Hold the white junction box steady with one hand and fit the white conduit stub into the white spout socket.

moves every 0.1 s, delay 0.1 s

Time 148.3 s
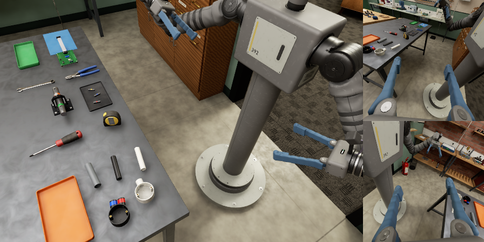C550 R511621457564540435450457425124e494658547 L585644356430535562566501575124e674678359

hold
R498503496501501500500 L496502499499500499500
R495507491502502500500 L489505498499500498500
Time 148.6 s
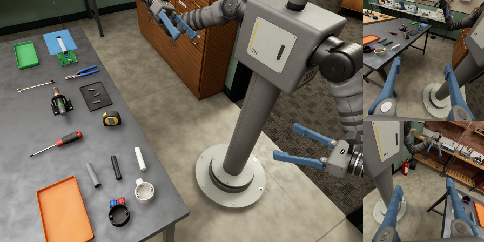C550 R511621457564540435450457425124e494658547 L585644356430535562566501575124e674678359

R491513482505504501500 L477509497497499497500
R487519474507506501500 L466514496496499495500
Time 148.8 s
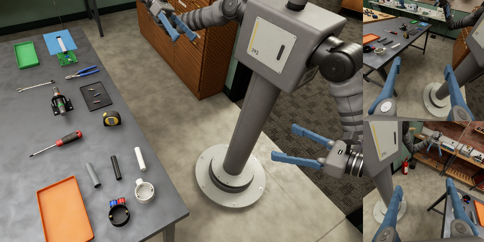C550 R510622455563541435449458425124e494658547 L583645355430537561566501575124e674678358

R482525465509508502500 L456518494495498493500e476493481
R479531458511510502497 L448521492494498492500e469491478
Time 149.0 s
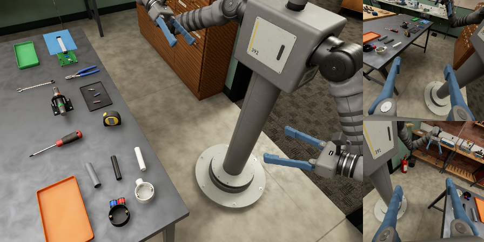C550 R509624452561544434448460425124e493657546 L578647355431539560566501575124e671677356

R476535453512511502500 L442523491493497491500e464490476
R474537452513512502474 L439525490492497491488e460488476
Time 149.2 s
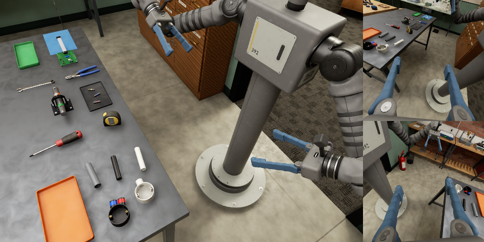C550 R505631443557550434443466425121e491656543 L568651353433546558566500575124e667675352

R473537452513513503500 L439525490492497491500e456488478
R473538452513513503463 L439525490492497491478e453488481
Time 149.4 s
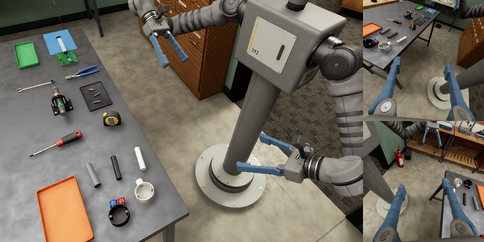C550 R501635436553554435440470426105e489655538 L560654352435551556565499576124e660673347

R473538452513514503500 L439525490492497491500e450488484
R473538452513514503465 L438524489491497491469e448487486
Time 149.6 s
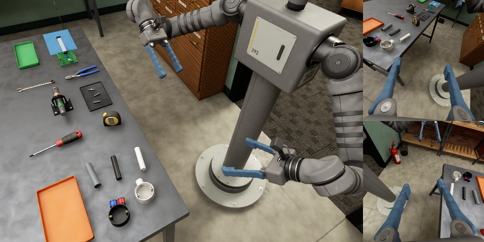C550 R497642428548560436436475428079e486655532 L550659350437556554564499577123e652671343

R473538452513514503500 L438524489491497491500e445486489
R472538452514513503500 L438524489491497491500e444484492
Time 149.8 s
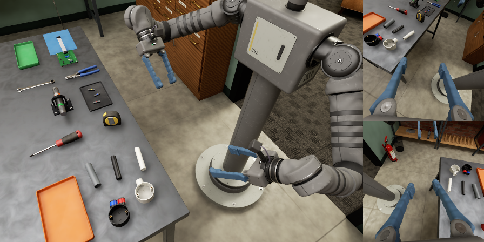C550 R492650418541567438429480432045e485654526 L537664347441564549563499578092e643668340

R472539453514513503500 L438524488491496490500e443483495
R472539453514514503500 L439523488491496490500e441481498
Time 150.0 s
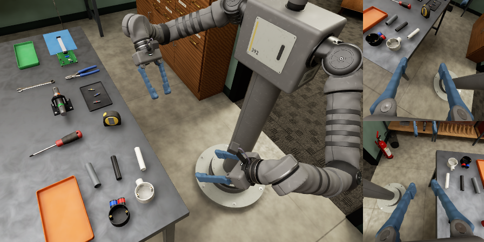C550 R488655412537571440426484435044e483653519 L529667346443568547562499578092e634666338

R473539454514514503500 L439523488491497490500e440479502
R472538454515514504500 L438522488491497491500e438477506
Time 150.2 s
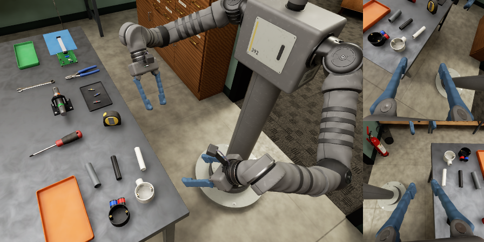C550 R483663402530578445420489440044e482652511 L516672343448575541561498580092e624662337

R473538455515514504500 L439522488491497491500e438474510
R474536457514514504500 L440521488491497491500e439468511
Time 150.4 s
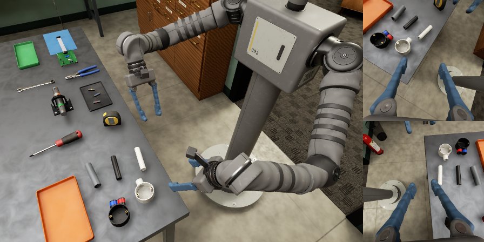C550 R478670394525583450416493446044e482651502 L506676340452579537560498580092e613658338

R476533461513513503500 L445519489491497491500e443465513
R479529465511511503500 L451517489492497492500
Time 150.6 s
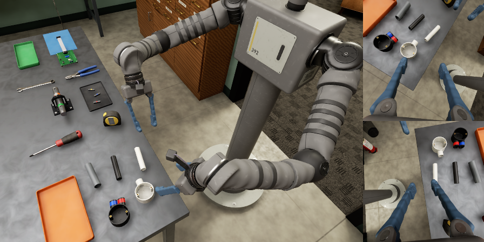C550 R474676387520587456412496452044e482648493 L496679338456584533559498581092e603653339

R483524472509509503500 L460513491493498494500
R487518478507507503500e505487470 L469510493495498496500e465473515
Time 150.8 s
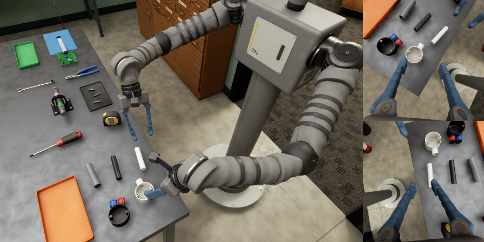C550 R471680382517590459410497456044e483646485 L490682337459586530558498582092e593647342

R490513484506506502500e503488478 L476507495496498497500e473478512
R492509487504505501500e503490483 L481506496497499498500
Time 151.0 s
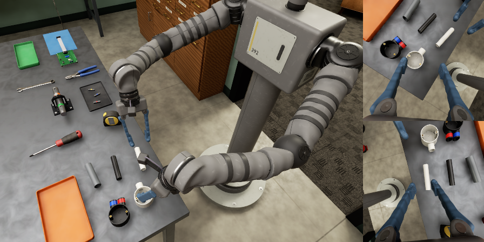C550 R469684377514592464408498460044e484644479 L483684335463589527557499582092e586642344

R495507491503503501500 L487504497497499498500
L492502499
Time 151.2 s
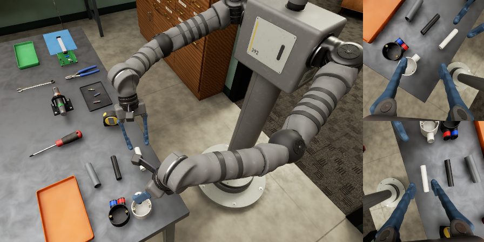C550 R468685376513593466407499462044e485642476 L480685334463589526557499582092e582639346

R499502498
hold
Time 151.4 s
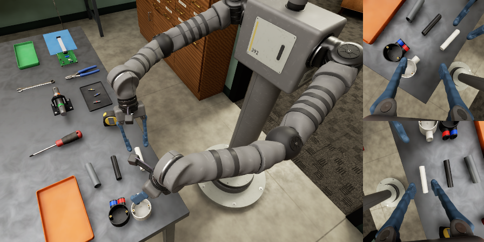C550 R467686374512594467407499463044e485641474 L479685334464590525556500583092e579637348

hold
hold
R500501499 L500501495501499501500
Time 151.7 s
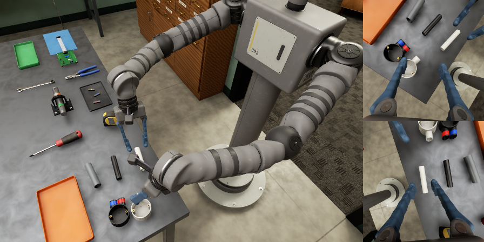C550 R467686374512594467407498463044e485641474 L478685334464590524556500583092e579637348

R500502499 L500502489502497503500
R501504498 L499503479503494505500
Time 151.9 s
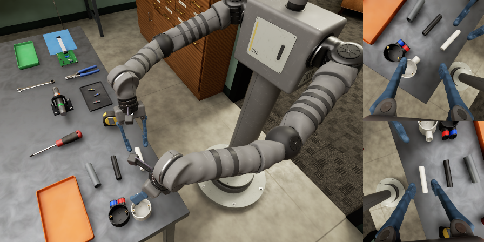C550 R467686374512594467407498463044e485641474 L478685334464590524556500583092e579637348

R502505498 L499504472504492506500
R502506498501500500500 L498504471504492507500
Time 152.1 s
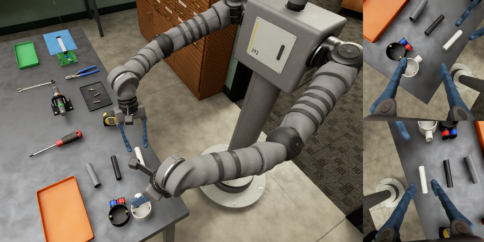C550 R467687374512594467407498463044e485642474 L478686331461589525554500584092e580637347

R501505498 L499504474503493506500
R501503498 L499503481502494505500
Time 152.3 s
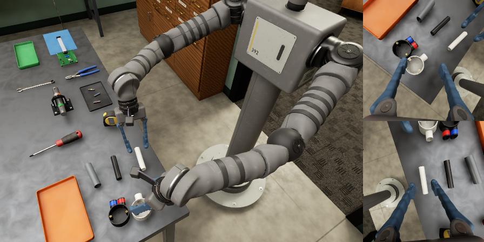C550 R467687374512594467407498463044e486642473 L478686327458587525550500586092e581638347

R501502499 L499502488502496503500
L500501493
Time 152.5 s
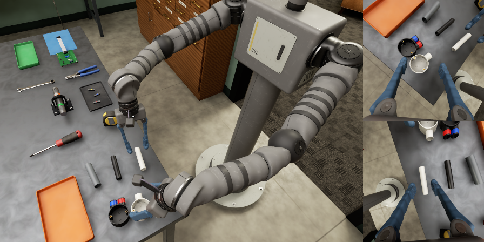C550 R467688373512594467407499463044e486642473 L478687322453585525546500589092e582638346

hold
hold
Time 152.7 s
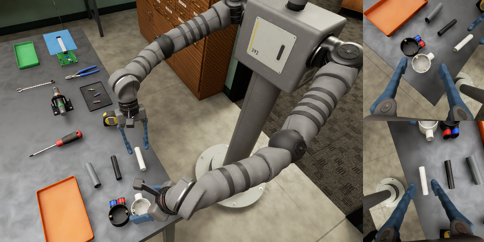C550 R468688373512594467407499463044e486642473 L478687321452584525545499589092e582638346

hold
hold
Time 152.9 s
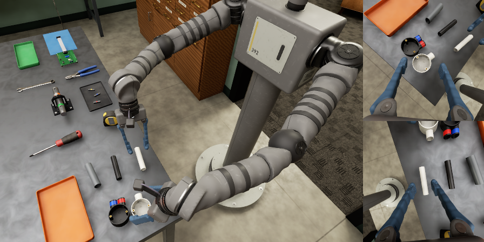C550 R468689373512594467407499463044e486642473 L478687320451584525545500589092e582638346

R500508499 L498508501
R501515497 L496515502
R501524496 L493524504
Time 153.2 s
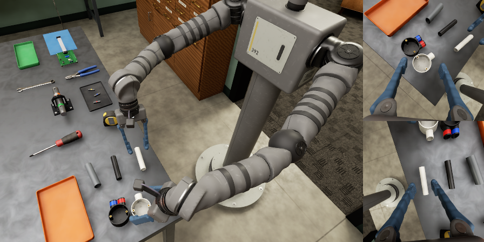C550 R468689373511594467407499463044e486642472 L478687320451584525545500589092e582638346

R502527495 L492526504
R501524496 L494523504
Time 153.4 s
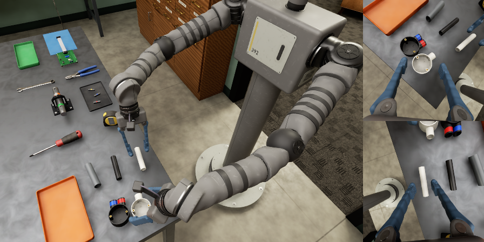C550 R468693372512594467407499463044e487644472 L477691321452584525545499589092e580639348

R501518497500501500488 L495517502499500500486
R501511498 L497511501
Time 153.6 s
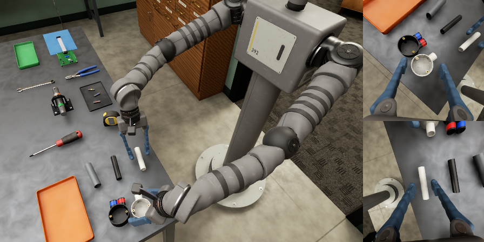C550 R468697372512594468407499463044e488646471 L476696322452584525545499589092e578639350

R500506499
L499503500
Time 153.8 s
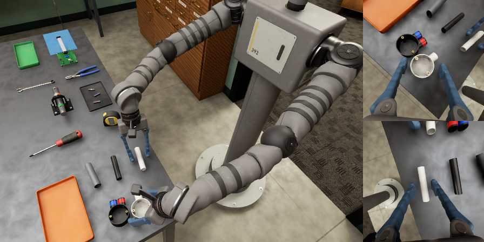C550 R468700371512594467407499464040e489647471 L475698322452584525545500589083e577639351

hold
hold
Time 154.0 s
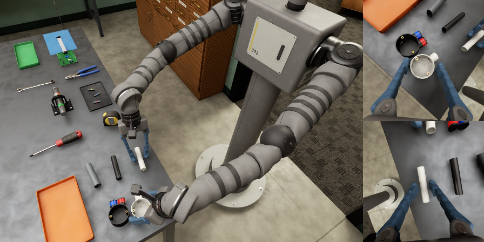C550 R468700371512594467407499464032e489647471 L475699322452584524545500589078e577639351

R500500500500500501468 L500500500500500500460
L500500500500500500460
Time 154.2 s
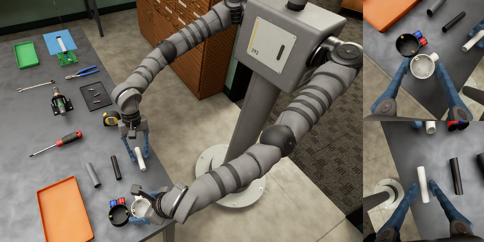C550 R468700371512594467407499464032e489647471 L475699322452584524545500589078e577639351

L500500500500500500460
L500500500500500500490
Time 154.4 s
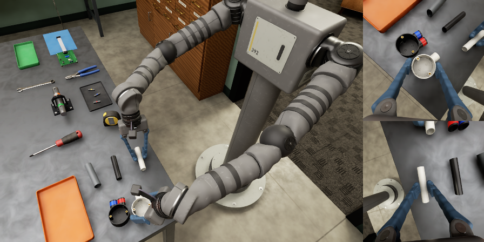C550 R468700371511594467407498464019e489647471 L475699322452584524545500589064e577639351

L500500500500500500490
L500500500500500500490
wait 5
R500494499 L500496500
R500488498 L501491501
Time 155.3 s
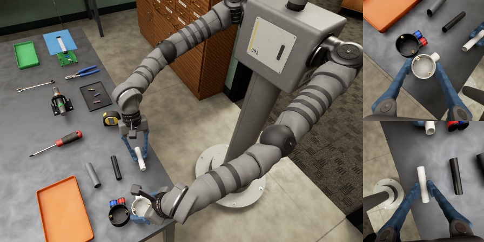C550 R468700371511594467407498464018e489647471 L475699322452584524545500589063e577639351

R499476493499500502500 L501483502500499500500
R498470487497502505500e494483498 L501476503500498500500
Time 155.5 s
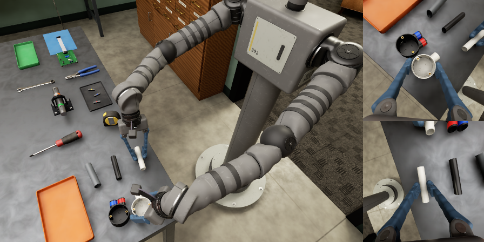C550 R468699371511594467407498464018e489646471 L475698322452584524545500589063e577639351

R496472480495504510500 L502474506501495499500
R495479476492506514500 L503477508501493498500
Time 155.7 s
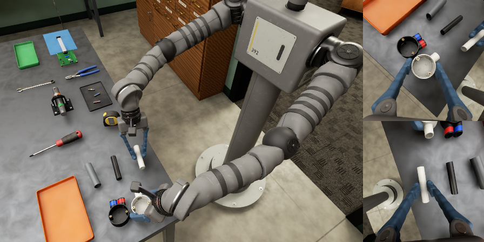C550 R468695370510594467407497464018e488644470 L475695322451584524544500590063e579640349

R495488473491506516500e499499500 L503483509500493497500
R495494473490507517500e499499501 L503489509500493497500
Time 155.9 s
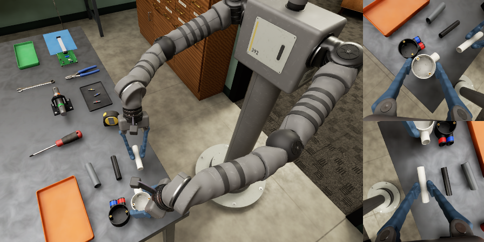C550 R467691366503593464406490467018e487642470 L475691323451584522542500591063e582640347

R495497476491506515500e499497500 L502493507500494498500
R496499480492505512500e499496500 L502496504
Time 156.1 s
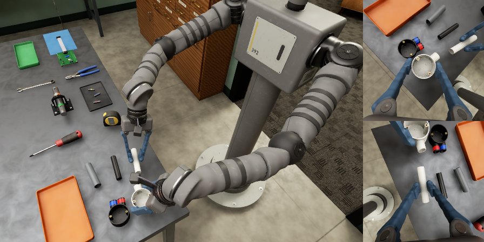C550 R466689361490590458407477473018e487642470 L476687325452585520536499593063e583641346

R497499486494503509500e499495499 L501497502500498499500
R498500491496502506500e499495499
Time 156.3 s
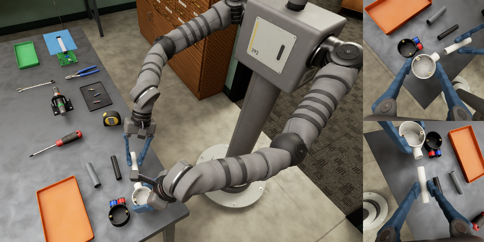C550 R466688357482587454408468477018e487641470 L476687326452586518534499594063e584642346

Re498495500
R500500498
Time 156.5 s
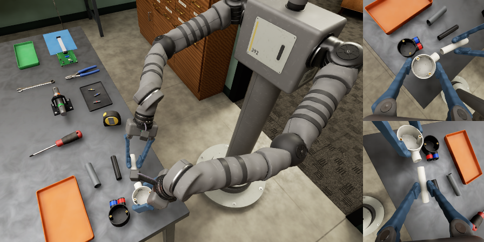C550 R465688355477585452409464479018e487641469 L476686326452586518533499594063e584642346

hold
R500500500
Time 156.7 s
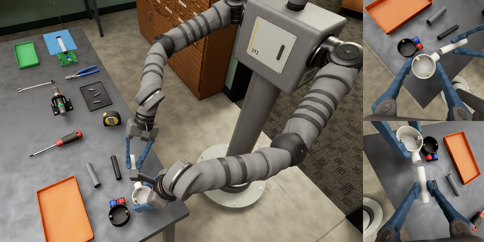C550 R465688355476584451409463480018e487640470 L476686326453586518533499594063e584642346

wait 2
R502500495e501495495
R504500490e502492491
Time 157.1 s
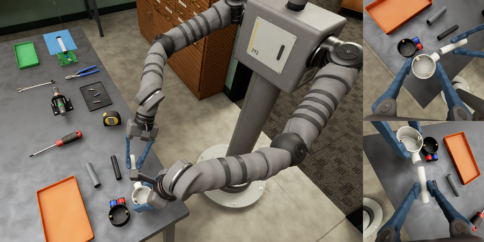C550 R465688354476584451409463480018e487640470 L476686326453586518533499594063e584642346

R505500488500499502500e502491490
R504500491499500503500e501493494
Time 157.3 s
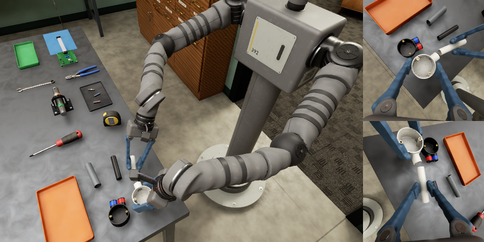C550 R466688353476584451409463480018e487638468 L476686326453586518533499594063e584642346

R503500495499500506500e499494499
R503500498498500507500e497495502
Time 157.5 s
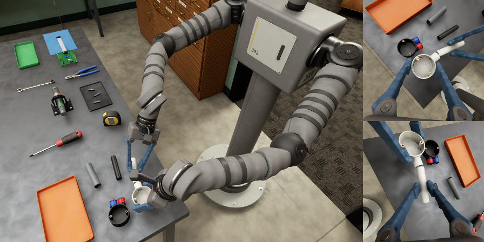C550 R467688351475583451410461480018e487637467 L476686326453586518533499594063e584642346

R503500500498499509500e496495504
R502500501498497509500e496495505
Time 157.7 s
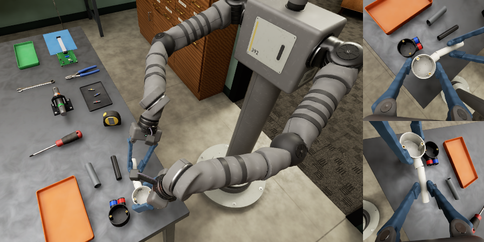C550 R467688351472582450412457480018e487636467 L476686326453586518533499594063e584642346

R499500499499493509500e496495505
R497499498501489509500e497496505
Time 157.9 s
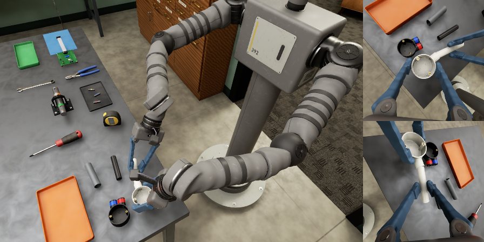C550 R467688351468579449415452480018e486635468 L476686326453586518533499594063e584642346

R495499497501487508500
R495499497502487506500
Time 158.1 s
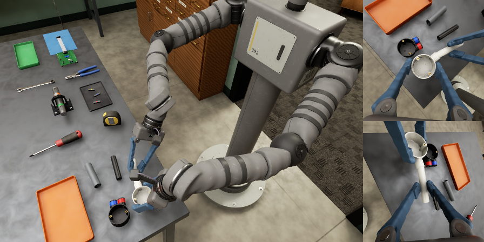C550 R467688351466578447417449477018e486635469 L476686326453586518533499594063e584642346

R496499496501489504500
R497499496501492503500
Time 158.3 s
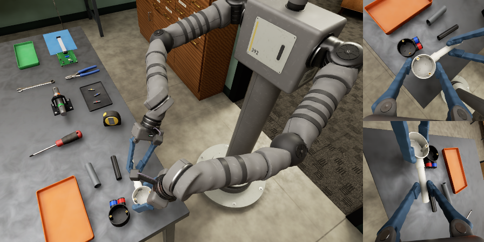C550 R466688350467577445423445469018e485634470 L476686326453586518533499594063e584642346

R498499497
hold
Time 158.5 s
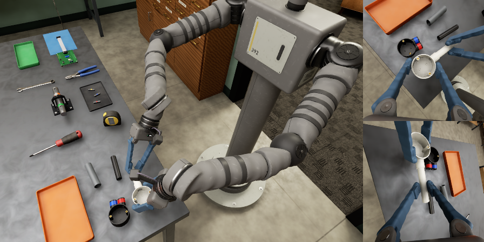C550 R465688349469576443426443464018e485634470 L476686326453586518533499594063e584642346

hold
hold
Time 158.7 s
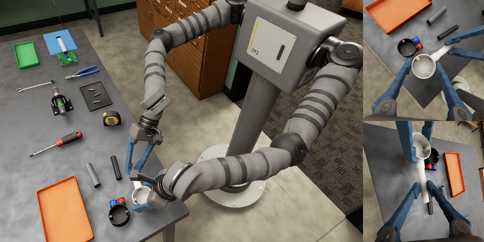C550 R465688349469576443427443463018e485634470 L476686326453586518533499594063e584642346

R500500499 L500500501
R501500497499500500500
R502500496 L499500502
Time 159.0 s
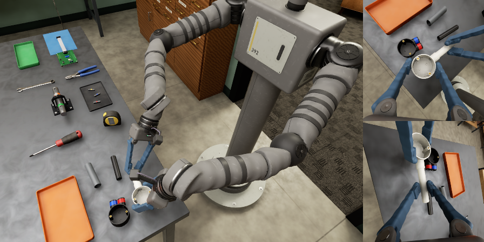C550 R465688349469576443427443463018e485634470 L476686326452586518533499594063e584642346

R503500494
R503500493 L499500503
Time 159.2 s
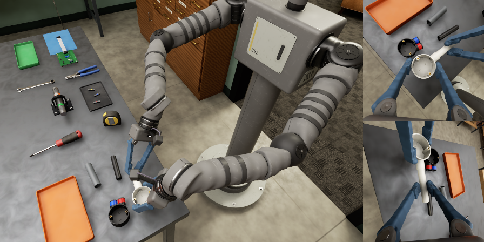C550 R465688348469576443427443464018e485634469 L476686326452586517533499595063e584642346

R504500493500499498500 L499500504
R503500493503499493500 L498500505
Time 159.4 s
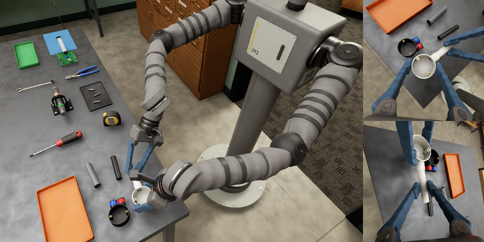C550 R466688347469576443427443464018e486634469 L476686326453586517533499595063e584642346

R503500494507499486500 L498500505
R503500493509499481500
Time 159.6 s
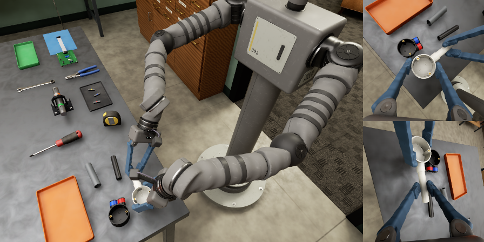C550 R466688347473578444424447462018e486634467 L476686326452586517532499595063e584642346

R504499493510499479500 L498500505
R505499493509499479500
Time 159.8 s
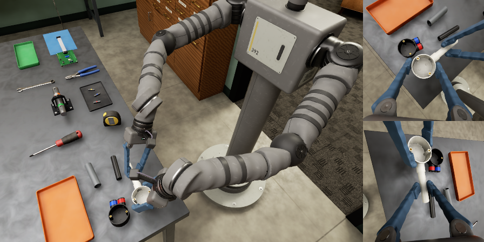C550 R466688346482585450419458458019e488632463 L476686326452586517532499595063e584642346

R506498493508499481500
R506498493502500493500
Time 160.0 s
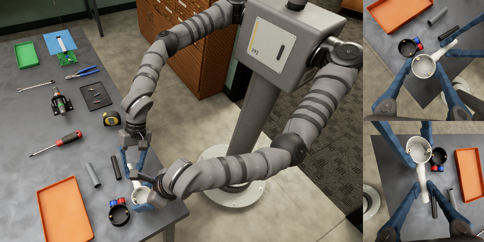C550 R466689346490588454416468456019e491629458 L476686326452586517531499595063e584642346

R505498493496500506500
R505498494491500516500
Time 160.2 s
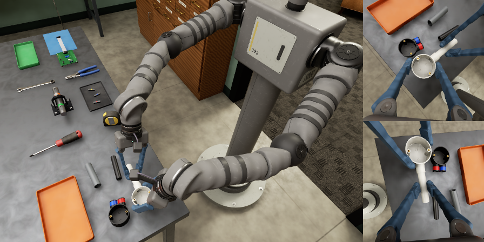C550 R466689346496590457414475456019e494627453 L476686326452586517532499595063e584642346

R504498495490500518500
R504498496492499513500 L498501506
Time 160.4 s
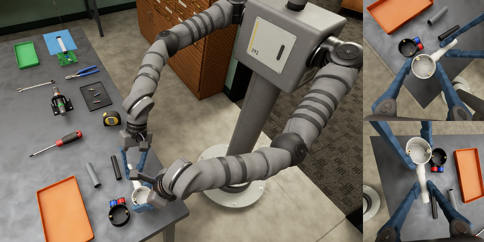C550 R466688345487587453417464458019e491629457 L476686326452586516532500595063e584642346

R503498497 L499500504e498504503
R502499500 L500500502
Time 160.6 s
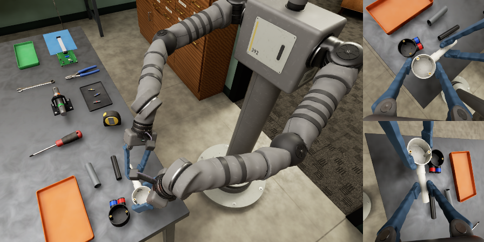C550 R466688345480584449420456460019e489630461 L476686326453586517532499595063e584642346

R501499502 L501500500
L501500499
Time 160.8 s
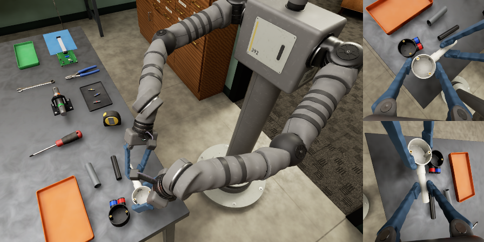C550 R467688345480583448420455459019e488630462 L476686326452586517533499595063e584643346

R500500501
R500500500 L500500499
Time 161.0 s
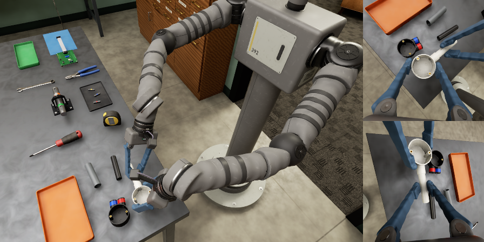C550 R467688346480583448420455459019e488631463 L476686326452586518533499594063e584643346

R500500500 L500500500
R500500499
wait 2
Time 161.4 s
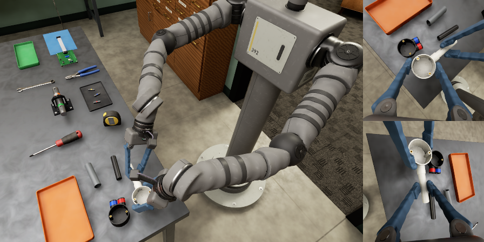C550 R467688345480583448420455459018e488631463 L476686326452586518533499594063e584642346

R500500500 L500500501
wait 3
R501500498500501500500 L499500502
R502500497500501499500 L498500504
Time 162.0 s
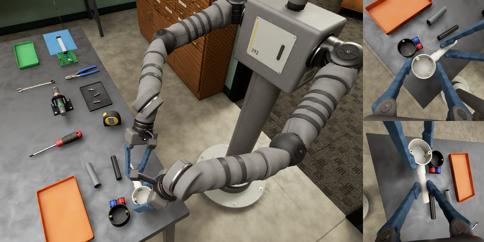C550 R467688345480583448420455459018e488631463 L476686326452586518533499594063e584643346

R502500496503501493500 L498500505
R503500495506500487500 L497500506
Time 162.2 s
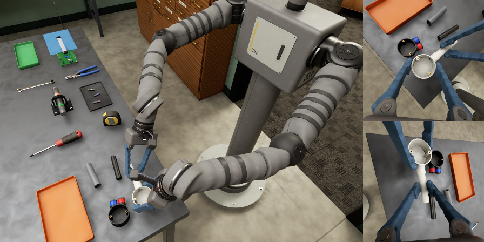C550 R467688345480583448420456460018e488631462 L476686326453586517533499594063e584642346

R504500494509499481500
R504500494510499479500
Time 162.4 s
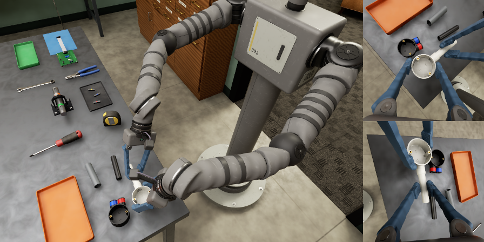C550 R467688345485586451417462459019e490629460 L476686326453586517532499595063e584643346

R504499495509499480500
R505498496506499484500
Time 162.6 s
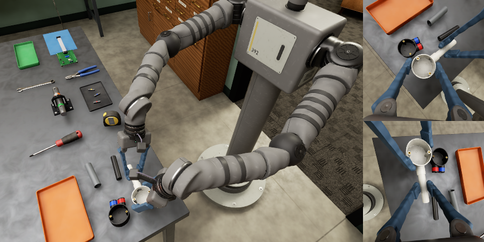C550 R467689345496590457414475456019e494627453 L476686326452586517532499595063e584643346

R506498497504500490500
R506498499 L500501504
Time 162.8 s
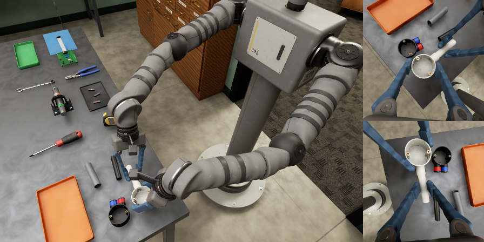C550 R466689345503592461412484455019e501624444 L476686326452586516531499595063e584643346

R505499500 L500501502
R502499502 L501501500
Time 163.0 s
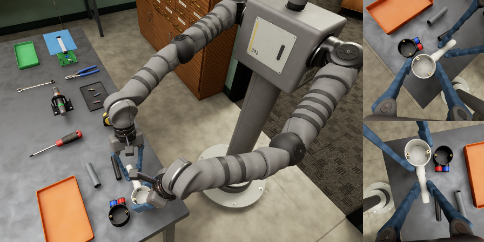C550 R467689345508592463412490455019e506622439 L476686326452586517532499595063e584642346

R501499503 L501501499
R500499503499499499500 L501500498
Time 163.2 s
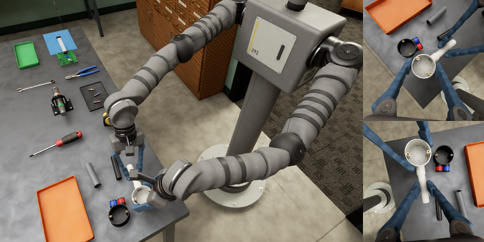C550 R467689345508593463411490455019e505623441 L476686326453586518533498594063e584642346

R500500502
L500501499
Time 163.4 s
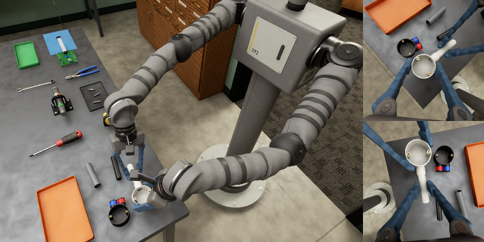C550 R467688345509592463411490455019e503623442 L476686326452586519533498594063e584642346

R500500500
hold
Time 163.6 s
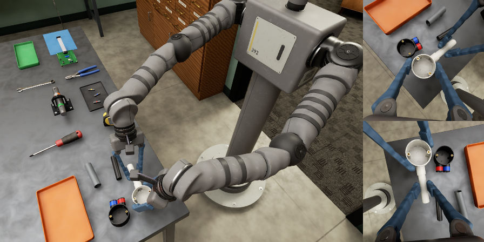C550 R467688345509592462411490454019e503623442 L476686326452586519533498594063e584642346

hold
hold
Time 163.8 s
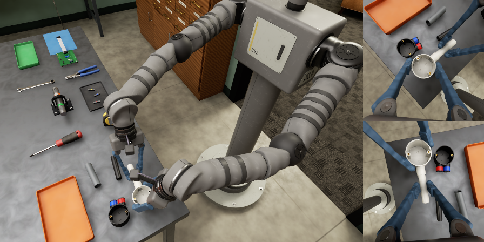C550 R467688345509592462412490454019e504623442 L476686326452586518533498594063e584642346

R501500501500500500531
hold
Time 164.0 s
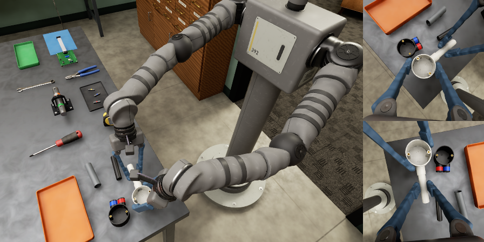C550 R467688345509592462412490454019e504623442 L476686326452586518533498594063e584642346

hold
R500500500
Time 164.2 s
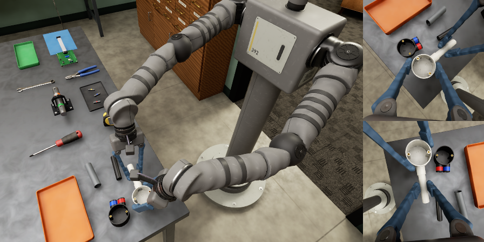C550 R467688345509592462412490455019e503623442 L476686326452586518533498594063e584642346

hold
hold
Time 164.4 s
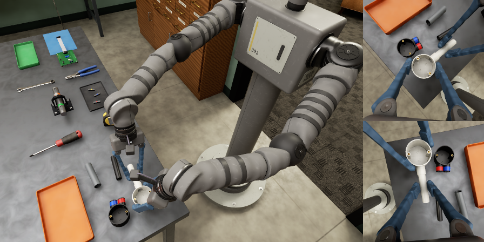C550 R468688345509592462411490455030e503623443 L477686326453586518533498594063e584642346

R500499501
R500495503
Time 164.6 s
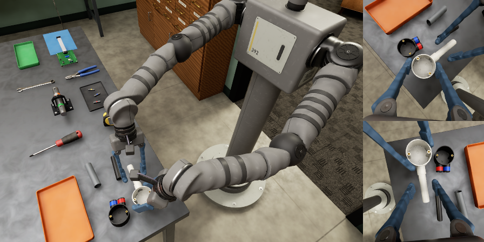C550 R467688345509592462412490454050e503623442 L476686326453586518533499594063e584642346

R499488506
R498475513 L500503502501500502500
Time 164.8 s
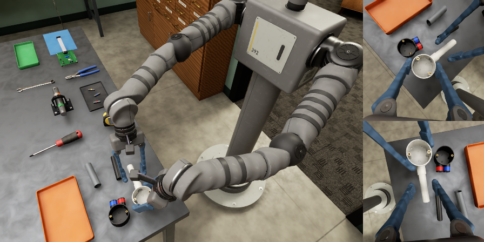C550 R468688346509592462412490454050e502623443 L476686326453586518533499594063e584642346

R500465521 L501508503501501503500
R504463530 L503516505502502506500
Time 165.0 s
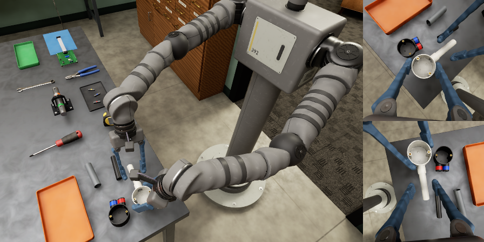C550 R467685347509592462412490454050e499622446 L476686326452586518533499594063e584643346

R508467535 L504522507503503508500
R511476535 L504524507503502508500
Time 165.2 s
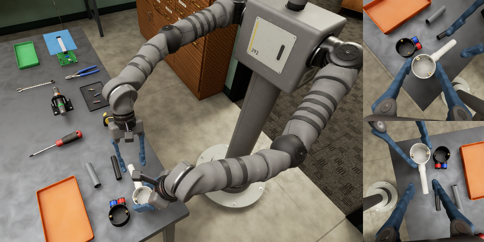C550 R467680350509592462411490455050e492620454 L477688327451585519534499594063e586646346

R510481531 L503523505502502506500
R508487523 L502518503
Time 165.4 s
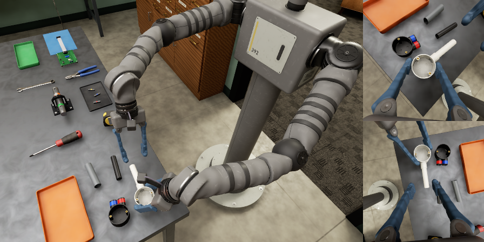C550 R469673358508592462411489455050e486619463 L477693328446582521535499593063e589651346

R505492515 L501513502500501502533
R503496508 L501509501
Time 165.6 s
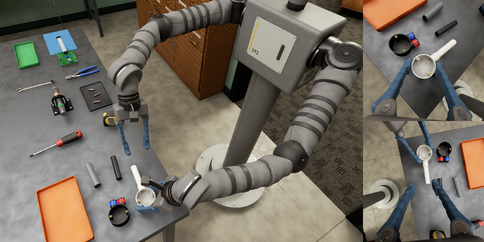C550 R470671362508592462411489455050e483618468 L478696329444580522536499593063e590654347

L500505500
R501499501
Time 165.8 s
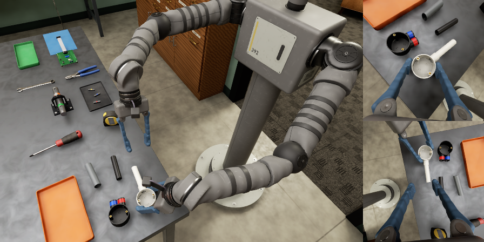C550 R471670364509592462412490455050e482617470 L478698329444580523537499593063e591655347

hold
L500501500
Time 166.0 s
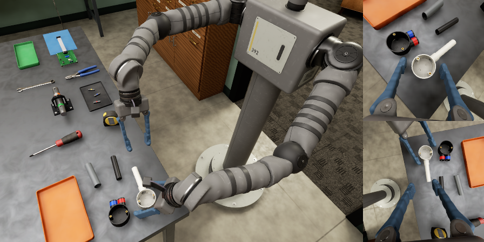C550 R471670364509592462412490454050e482617470 L478699329444580522537500593097e591655347

hold
hold
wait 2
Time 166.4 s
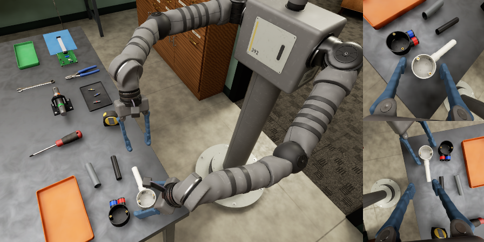C550 R471670364509592462412490454050e482617470 L478699329444580522537500593097e591655347

hold
L502494499
L505486498
L511471498
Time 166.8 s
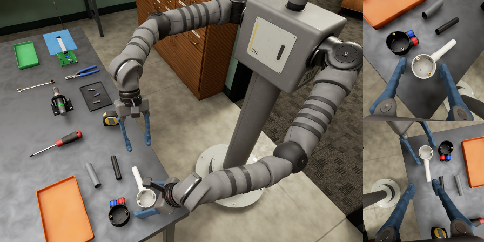C550 R471670364509592462412490454050e482617470 L478699329444580522537500593097e591655347

L517461499e515494486
L523458504
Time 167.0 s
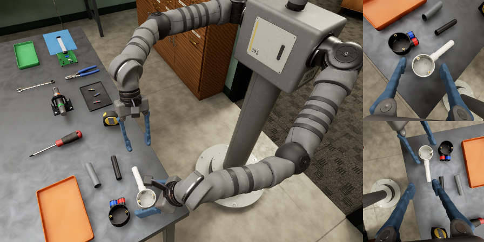C550 R471670364509592462412490454050e482617470 L479696329444580522537500593097e593654345

L527461509
L527469512
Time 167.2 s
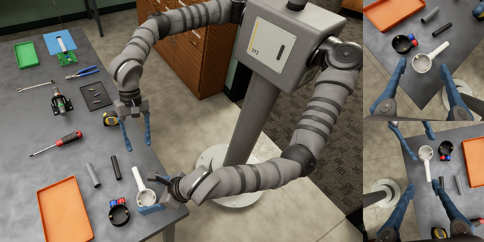C550 R471670364509592462412490454050e482617470 L482689329444580522536500593097e596653343

L524475511
L517483509
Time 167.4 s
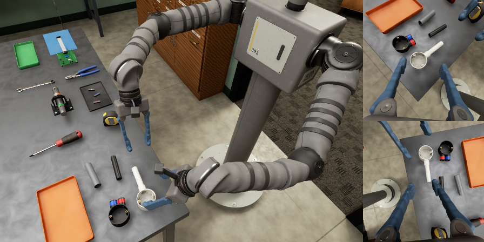C550 R471670364509592462412490454050e482617470 L488681331443580521536500593097e601653340

L511489506
hold
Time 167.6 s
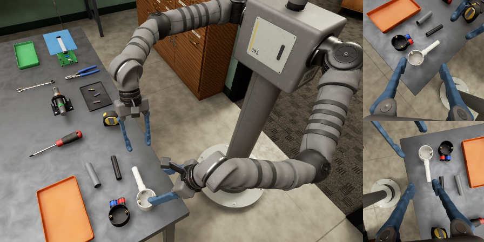C550 R471670364509592462412490454050e482617470 L491678333443580522536500593097e604653338

L503498501
hold
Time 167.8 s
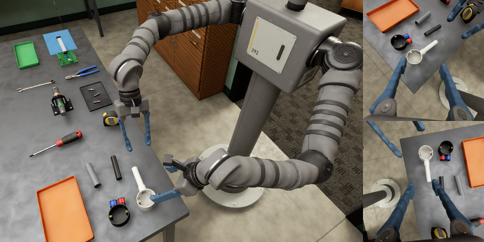C550 R471670364509592462412490454050e482617470 L492677334444580522536500593097e605653338

hold
hold
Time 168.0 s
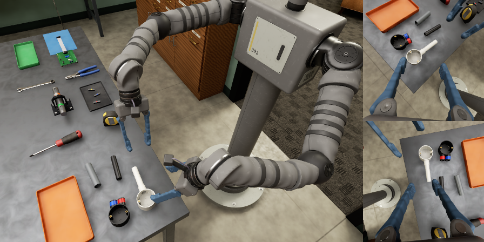C550 R471670364509592462412490454050e482617470 L493677334444580522536500593097e605653338

hold
hold
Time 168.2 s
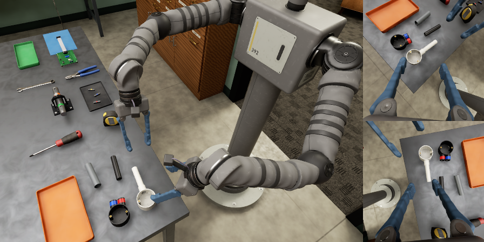C550 R471670364509592462412490454050e482617470 L493676334444580522537500593097e605653338

hold
hold
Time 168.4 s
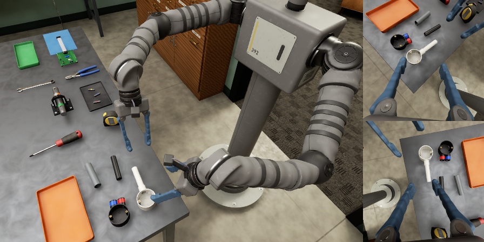C550 R471670364509592462412490454050e482617470 L493676334444580522537500593097e605653338

hold
hold
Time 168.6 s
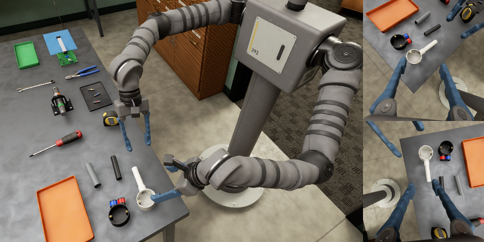C550 R471670364509592462412490454050e482617470 L493676334444580522537500593097e605653338

done
